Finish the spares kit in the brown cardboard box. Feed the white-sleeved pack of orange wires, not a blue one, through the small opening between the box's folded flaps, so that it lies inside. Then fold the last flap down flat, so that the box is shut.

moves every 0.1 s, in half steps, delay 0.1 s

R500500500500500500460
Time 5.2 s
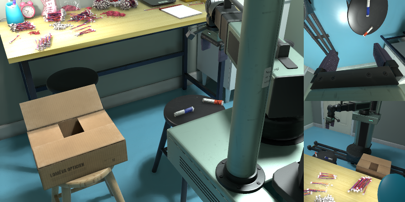C532 R558635543503599511452492587094e558587513

R501500504500502502460
R503500511497508505460
R509502521494514509500
R513500532491520512468
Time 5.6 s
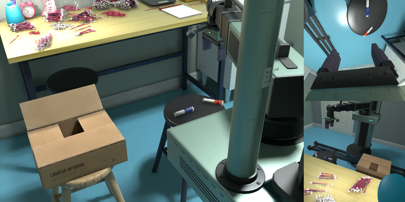C532 R559635545500600508457493590070e560587517

R515500541489524518500
R516500545491528520500
R517498547493528521500
R515494547493528521500
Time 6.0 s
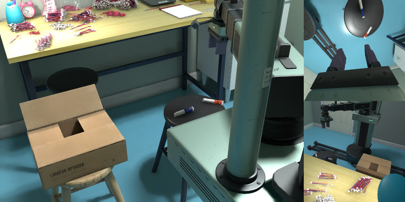C532 R562635555486599502477494597053e569587529

R517494547492528523500
R517492549494528523500
R517490549497528522500
R517486549499530522500
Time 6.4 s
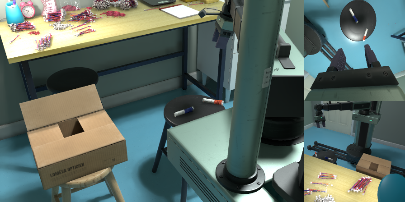C532 R565634565472596502497497600053e576587538

R516486551500530525500
R518484552500528525500
R517484549501526521500
R516484545503524519500
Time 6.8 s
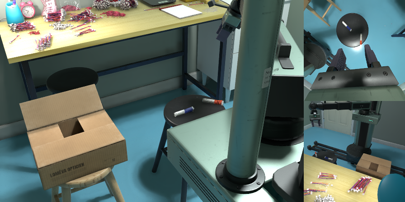C532 R570630578455588511522499597053e588587547

R510486533502518515500
R509490523502512511500
R505494514502508507500
hold
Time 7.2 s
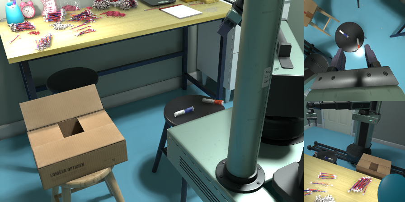C532 R572628583449584517532500595053e592587550

hold
hold
hold
R500504500
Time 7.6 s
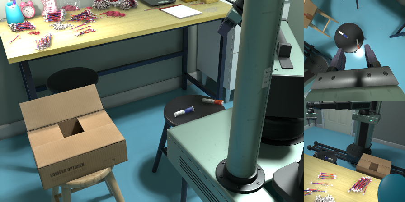C532 R572628583448584518533500594053e593587550

R500512500e498512500
R500522500e498522500
R500532500e500530500
R500538500e500538500
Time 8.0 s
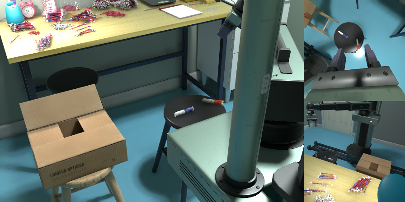C532 R572632583448584518533500594053e593591550

R500546500e498540501
R500552500e496542501
R500556500e495544503
R500554500e496542501
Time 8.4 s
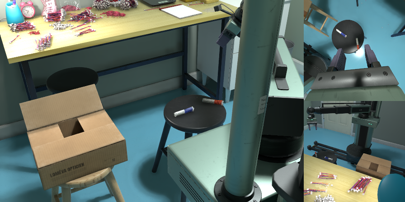C532 R572642583450585518533500594053e592601550

R500554500e498542501
R500552500e498542500
R500552500e500542500
R500550500e500542500
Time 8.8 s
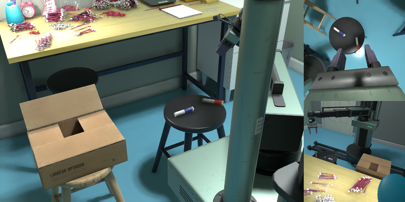C532 R572651583450585517533500594053e592609550

R500554500e498542501
R500554500e498542501
R500554500e498542501
R500550500e500542500
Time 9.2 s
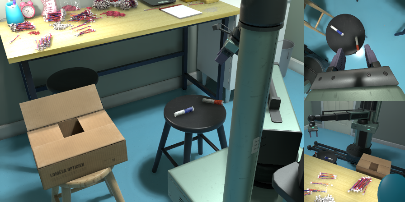C532 R572662583450585517533500594053e592621550

R500554500e500542500
R500554500e498542501
R500554500e498542500
R500552500e500542500
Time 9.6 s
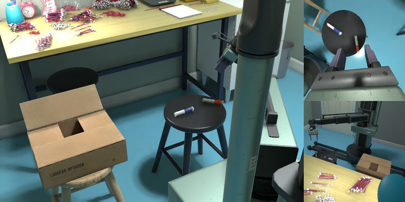C532 R572672583450585517533500594053e592631550

R500554500e500542500
R500552500e500542500
R500550500e500542500
R500552500e500542500
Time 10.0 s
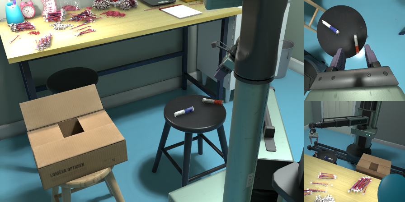C532 R572681583450585517533500594053e592639550

R500552500e500542500
R500552500e500542500
R500552500e500542500
R500548500e502542500
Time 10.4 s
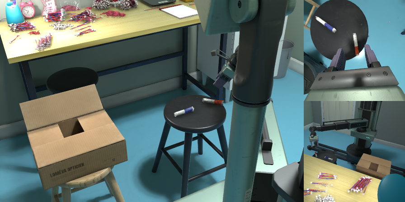C532 R572692583450585517533500594053e592651550

R500540500e504542499
R500528500e504532499
R500516500e500516500
hold
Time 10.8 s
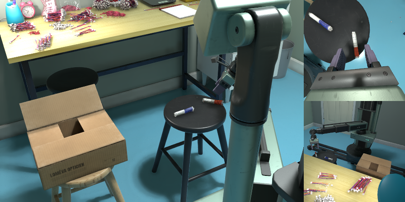C532 R572699583448584518533500594053e593657550

hold
R500500500
hold
hold
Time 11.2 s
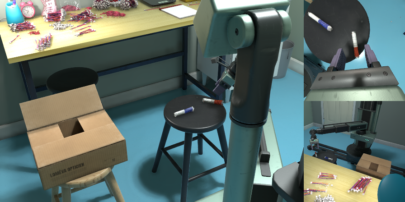C532 R572699583448584518533500594053e593658550

R500504500
R500516500e500514500
R500532500e500530500
R500544500e498540501
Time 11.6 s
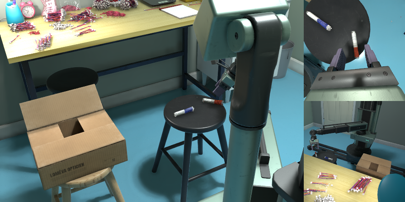C532 R572701583448584518533500594053e593660550

R500552500e498544501
R500552500e498544501
R500548500e500542500
R500536500e502538499
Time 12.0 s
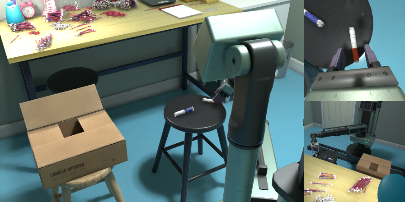C532 R572712583449584518533500594053e592669550

hold
hold
hold
hold
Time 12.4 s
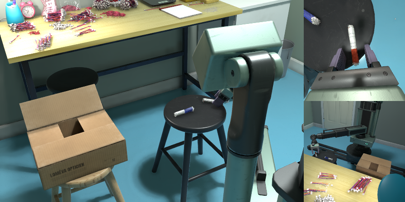C532 R572715583448584518533500594053e593674550

hold
R500500500500500500460
R500500500500500500460
R500500500500500500460
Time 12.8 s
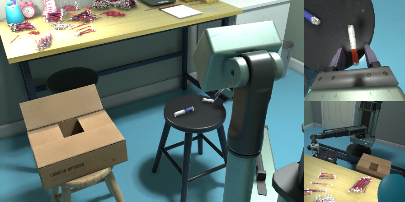C532 R572715583448584518533500594053e593674550

hold
R500500500500500500467
hold
hold
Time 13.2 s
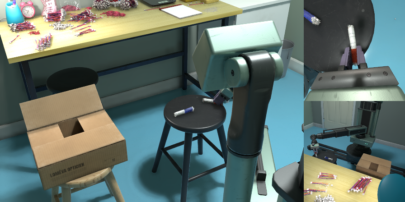C532 R572715583448584518533500594015e593674550

hold
R500500500500500500495
R500500500500500500504
hold
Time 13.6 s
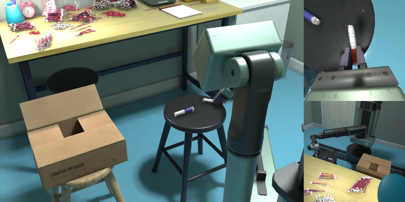C532 R572715583448584518533500594015e593674550

hold
hold
hold
hold
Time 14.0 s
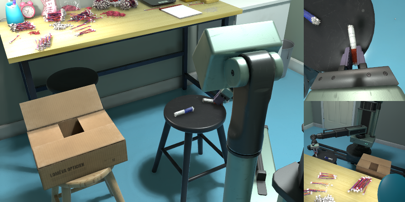C532 R572715583448584518533500594015e593674550

R500498500
R500490500e500490500
R500478500e500478500
R500468500e500466500
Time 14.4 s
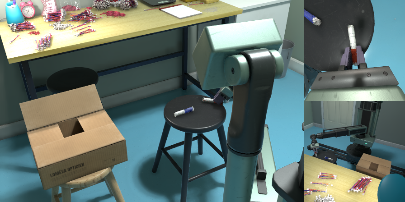C532 R572713583448584518533500594015e593672550

R500458500e502462500
R500448500e504458499
R500442500e507456498
R500448500e502458499
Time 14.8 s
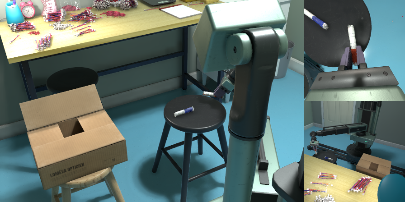C532 R572703583447583518533500594015e593662550

R500448500e502458500
R500448500e500458500
R500446500e502458500
R500448500e500458500
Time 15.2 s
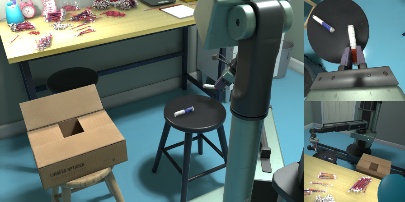C532 R572693583447583518533500594015e593652550

R500450500e500458500
R500448500e500458500
R500446500e502458500
R500448500e502458500
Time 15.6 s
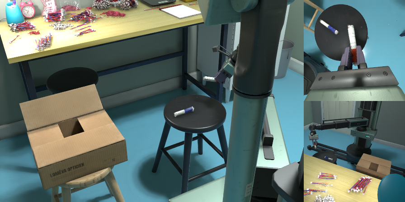C532 R572683583447583518533500594015e593642550

R500450500e500458500
R500448500e500458500
R500448500e502458500
R500452500e500458500
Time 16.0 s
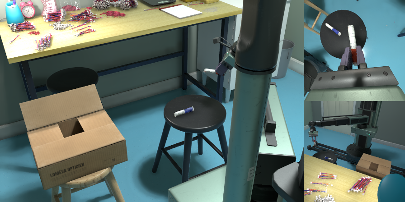C532 R572674583447583518533500594015e593635550

R500462500e495458503
R500476500e496472501
R500490500e498490501
hold
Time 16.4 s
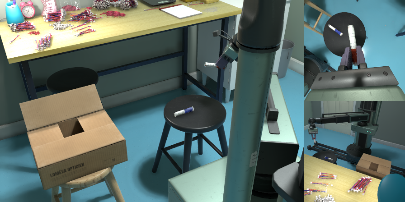C532 R572667583448584518533500594015e593626550

hold
R485500494500504500500
R468500486500508500500
R448500475500514500500
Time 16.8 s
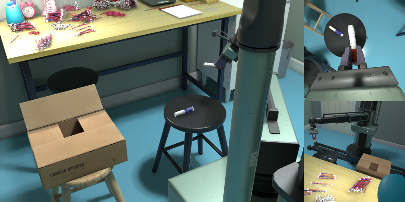C532 R569667582449584519535500594015e591626549

R430500468500520500500
R414500463500522500500
R411500460500522500500
R410500457500522500500
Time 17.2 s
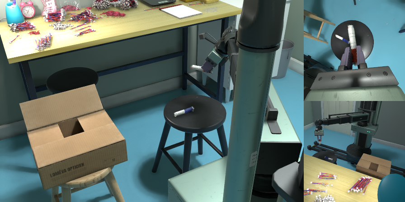C532 R550667574453584527550500586015e572626536

R410502457500522500500
R408502457498520500500
R410500457498520500500
R410500457499518498500
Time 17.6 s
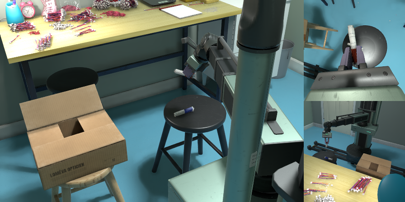C532 R530668564459585534564500577015e553626523

R410502457499518498500
R408502457498518500500
R410502457498516500500
R410502457498514500500
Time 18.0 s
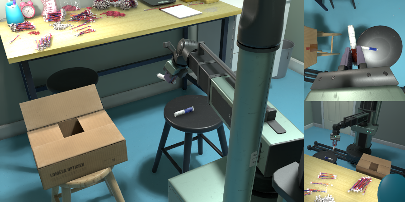C532 R509668555466586538574500567015e533626512

R410502457498514500500
R408504457497512497500
R408504457497512497500
R408504455496512499500
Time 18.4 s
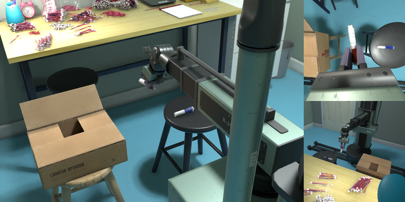C532 R489669545472587540581499559015e514626503

R410504455496510499500
R410504457496508499500
R408504457494508499500
R410506455493506496500
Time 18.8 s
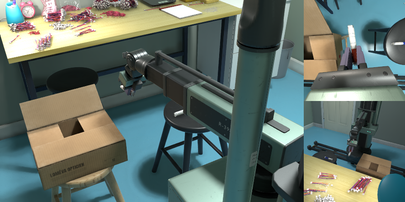C532 R468669535476589539585500552015e495626496

R410508455491506494500
R410512455485506492500
R411516453480506491500
R411516453474504488500
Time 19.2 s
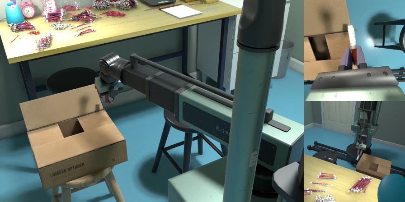C532 R448672525484594530588500548015e474626492

R412514454471504485500
R415512452469504484500
R419510453467504484500
R426506459468502486500
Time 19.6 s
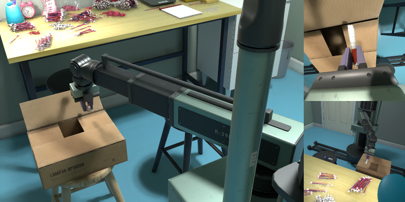C532 R429675514496600509589499545015e450626494

R434502465472500489500
R453500474480500491500
R471498485487500495500
R487498493
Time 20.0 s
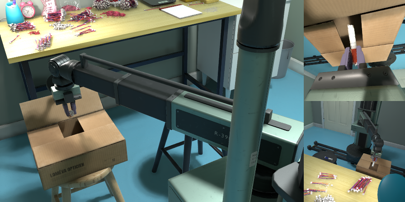C532 R419675508503600494589500545015e438626496

R496500499498500500500
hold
hold
hold
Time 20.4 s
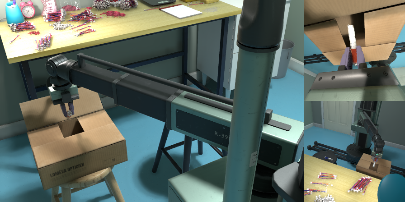C532 R418675508504600492589500545015e436626497

R500508500e500508500
R500522500e500522500
R500536500e500536500
R500548500e500542500
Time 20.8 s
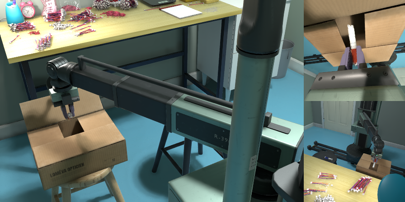C532 R418679508504600492589500545015e436631497

R500558500e500544498
R500556500e500542500
R500556500e500542500
R500556500e500542500
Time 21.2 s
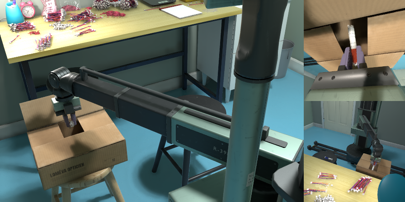C532 R418689508504600493589500545015e436641497

R500556500e500542500
R500554500e500542500
R500554500e500542500
R500546500e500542502
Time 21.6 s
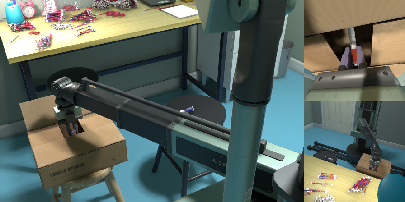C532 R418699508504600492589500545015e436651497

R500534500e500534502
hold
hold
hold
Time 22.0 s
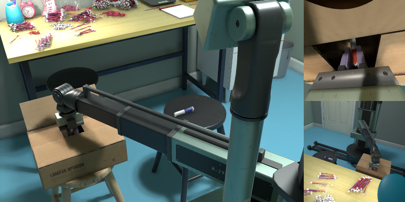C532 R418704508504600492589500545015e436655497

hold
R500500500500500500512
hold
hold
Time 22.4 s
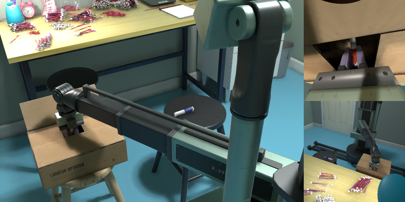C532 R418703508504600492589500545015e436655497

hold
hold
hold
hold
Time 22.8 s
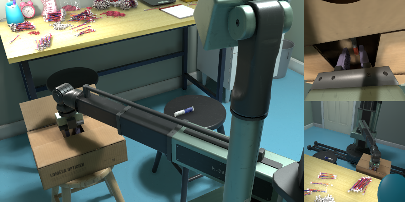C532 R418703508504600492589500545027e436655497

hold
R500498500
R500490500e500490500
R500476500e500476500
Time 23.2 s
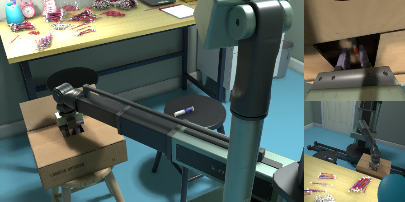C532 R418703508504600492589500545027e436654497

R500460500e500464502
R500448500e500456502
R500444500e500456502
R500446500e500458502
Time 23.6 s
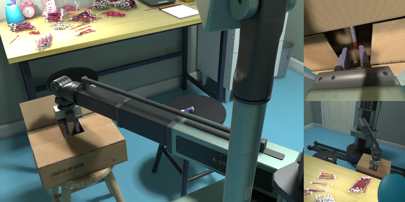C532 R418695508504600492589500545027e436647497

R500444500e500458502
R500444500e500458502
R500444500e500458500
R500450500e500458500
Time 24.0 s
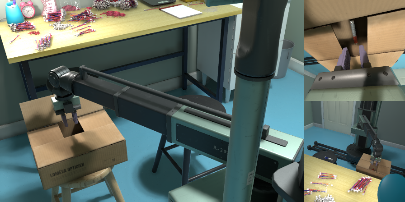C532 R418685508504600492589500545027e436637497

R500462500e500462498
hold
hold
R500502500
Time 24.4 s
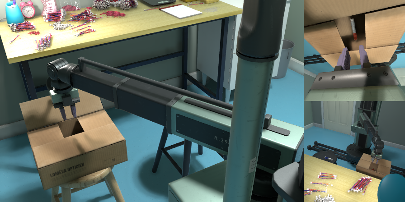C532 R418678508504600492589500545027e436630497

hold
hold
R498500510503500505473
R495500519505502512500
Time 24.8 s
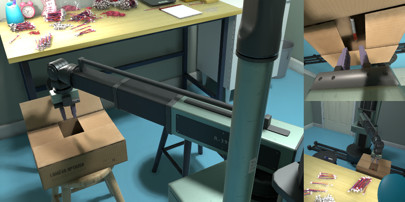C532 R417679508502600493589501545027e436630497

R490500531510502519500
R486498542512500526500
R486494550515498530500
R484490556517498533500
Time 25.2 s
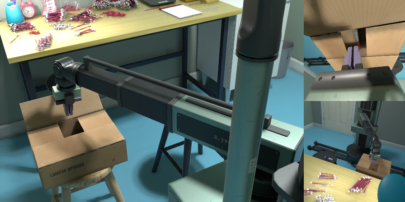C532 R415678517484599502588513545000e442630501

R484484556516496535500
R485480554516496535500
R485476552516494535500
R487472552517492533500
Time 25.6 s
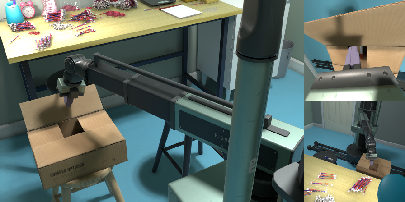C532 R411674529459591512581530551000e450630507

R486470558519492533500
R480466565517492531500
R471468575514492526500
R467476583510494519500
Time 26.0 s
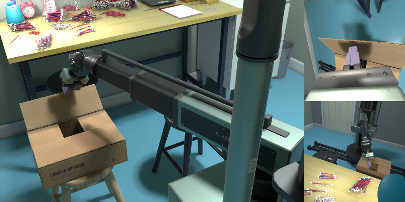C532 R408668541441579518571539559000e454630513

R473502569498500501500
R482524547486506482500
R492532525482508473500
R500530508480508470500
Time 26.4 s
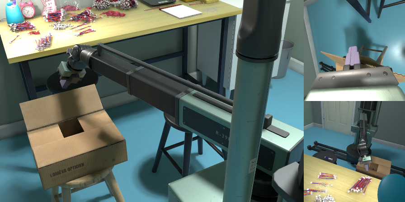C532 R402671555447584514574538555000e445630530

R504528501479506470500
R504524499479504470500
R506520493482504471500
R507514489484502473500
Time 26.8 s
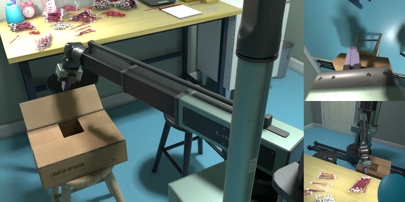C532 R404676554467595502584528547000e437630535

R508508485488502481500
R508504483492502490500
R505500487490500500500
R502496490485498509500
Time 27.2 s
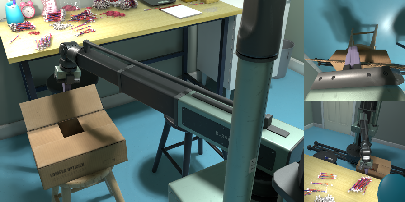C532 R405677551476597495586524544000e435630536

R503490488480498514500
R504486484476500515500
R504484483472500512500
R507484479471500507500
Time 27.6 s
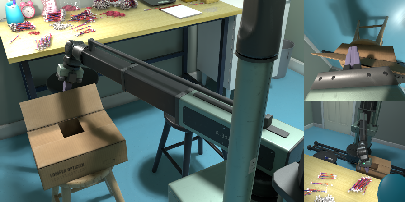C532 R406675548466591478583540539000e439630541

R509484473470502503500
R511484472469502499500
R513484470471502493500
R515484471472500489500
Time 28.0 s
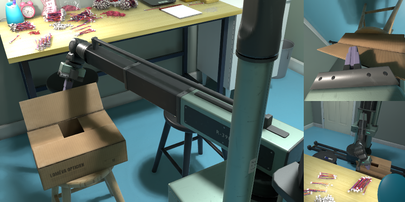C532 R408671542466584458584547527000e441630543

R516484467472500487500
R519486464476500488500
R527494447487498493500
R536504430501498496500
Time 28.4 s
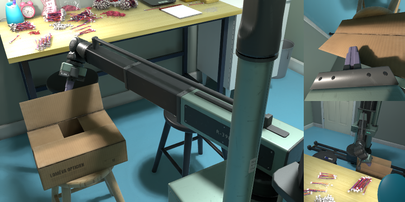C532 R413669533473579445588544520000e443630541

R536514430514496495500
R533522440523492491500
R527526455528490488500
R520524470530492489500
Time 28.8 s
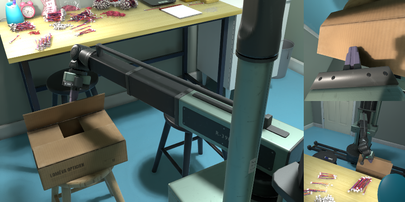C532 R420673519481588457589535531000e447630523

R515522479530494489500
R514520485532494487500
R511516488532494487500
R511512490532496487500
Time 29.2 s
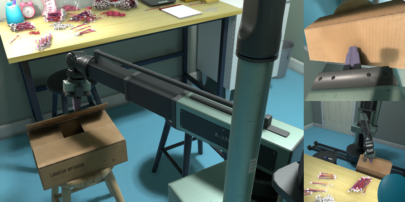C532 R423677516491597478589518541000e447630510

R508510494530498487500
R505506497526498488500
R502502500518498492500
R502500500514500495500
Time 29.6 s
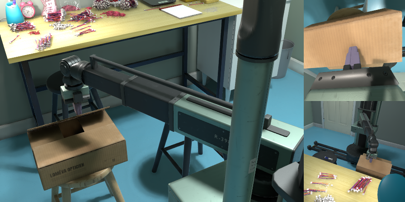C532 R425679515499600497589502545000e445630500

hold
hold
hold
R500506500
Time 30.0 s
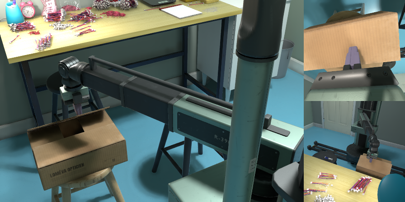C532 R425679515500600500590500544000e444630499

R500518500e500518502
R500534500e500532500
R500546500e500542500
R500548502e500544500
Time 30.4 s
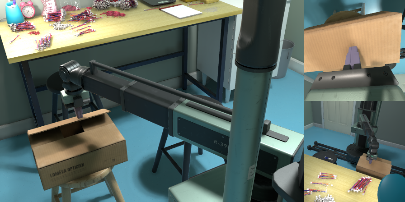C532 R425685515500600500590500544000e444636499

R500540500e500540500
R500524500e500524500
hold
hold
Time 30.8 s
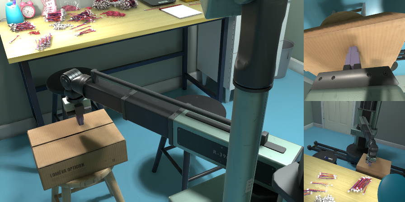C532 R425691515500600500590500544000e444642499

hold
hold
hold
R500504500
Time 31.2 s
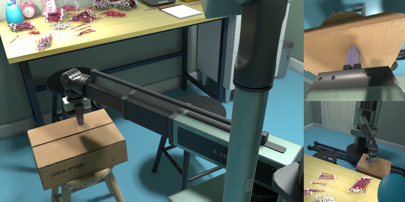C532 R425691515500600500590500544000e444642499

R500508500
hold
R500502500
hold
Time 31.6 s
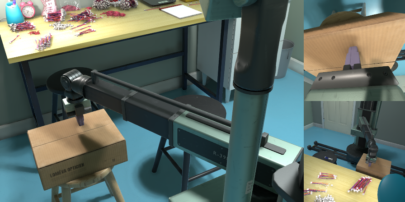C532 R425692515500600500590500544000e444643499

hold
R500500500
R500490500e500490500
R500472500e500472500
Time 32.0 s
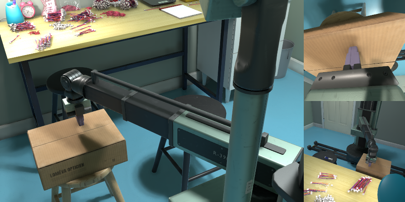C532 R425691515500600500590500544000e444642499

R500456500e500460500
R500452500e498456500
R500456500e500456500
R500466500e500466500
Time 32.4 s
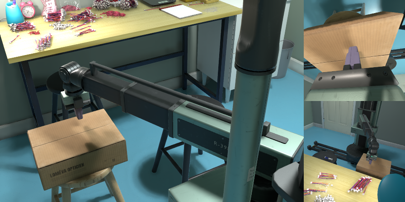C532 R425682515500600500590500544000e444635499

R500484500
hold
hold
R504500493504500501540
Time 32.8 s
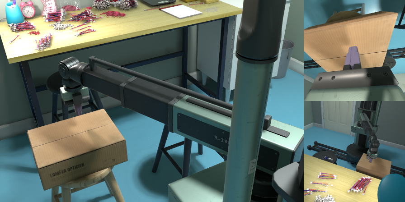C532 R425679515500600500590500544000e444630499

R508500483509500504540
R513498470515500508540
R520496460520500509540
R524494452524500512540
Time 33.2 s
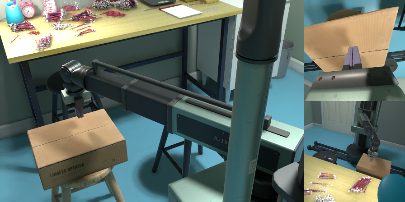C532 R427679510496600509590500544008e448631493

R525492450526500512540
R525488450526500512540
R525486450526500512540
R524484454524500512536
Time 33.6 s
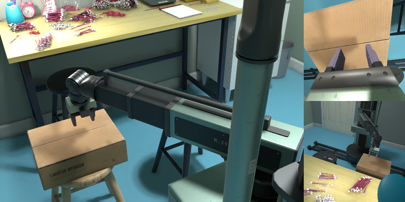C532 R433676498486594530590500544072e461631469

R520484460522500512500
R515488471515500508500
R509492480509500504500
hold
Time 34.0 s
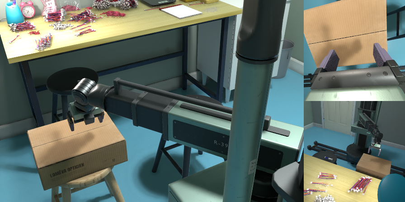C532 R437674491480589541590500544094e468631459

hold
hold
hold
hold
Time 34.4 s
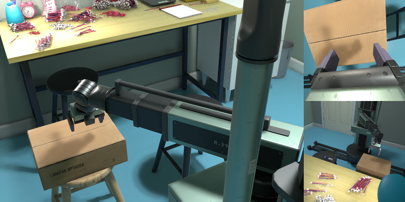C532 R437674490480588542590500544094e469631458

hold
hold
hold
hold
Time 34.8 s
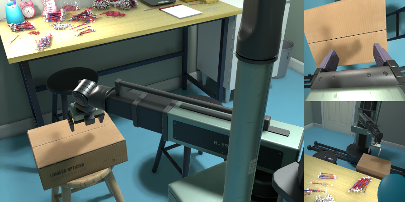C532 R437674490480588542590500544094e469631458

hold
hold
hold
hold
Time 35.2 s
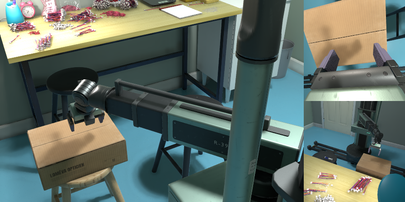C532 R437674490480588542590500544094e469631458

hold
hold
hold
hold
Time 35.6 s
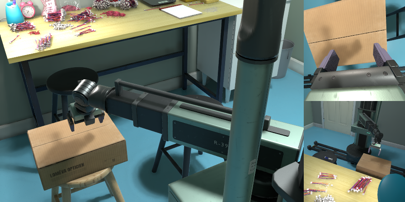C532 R437674490480588542590500544094e469631458

done
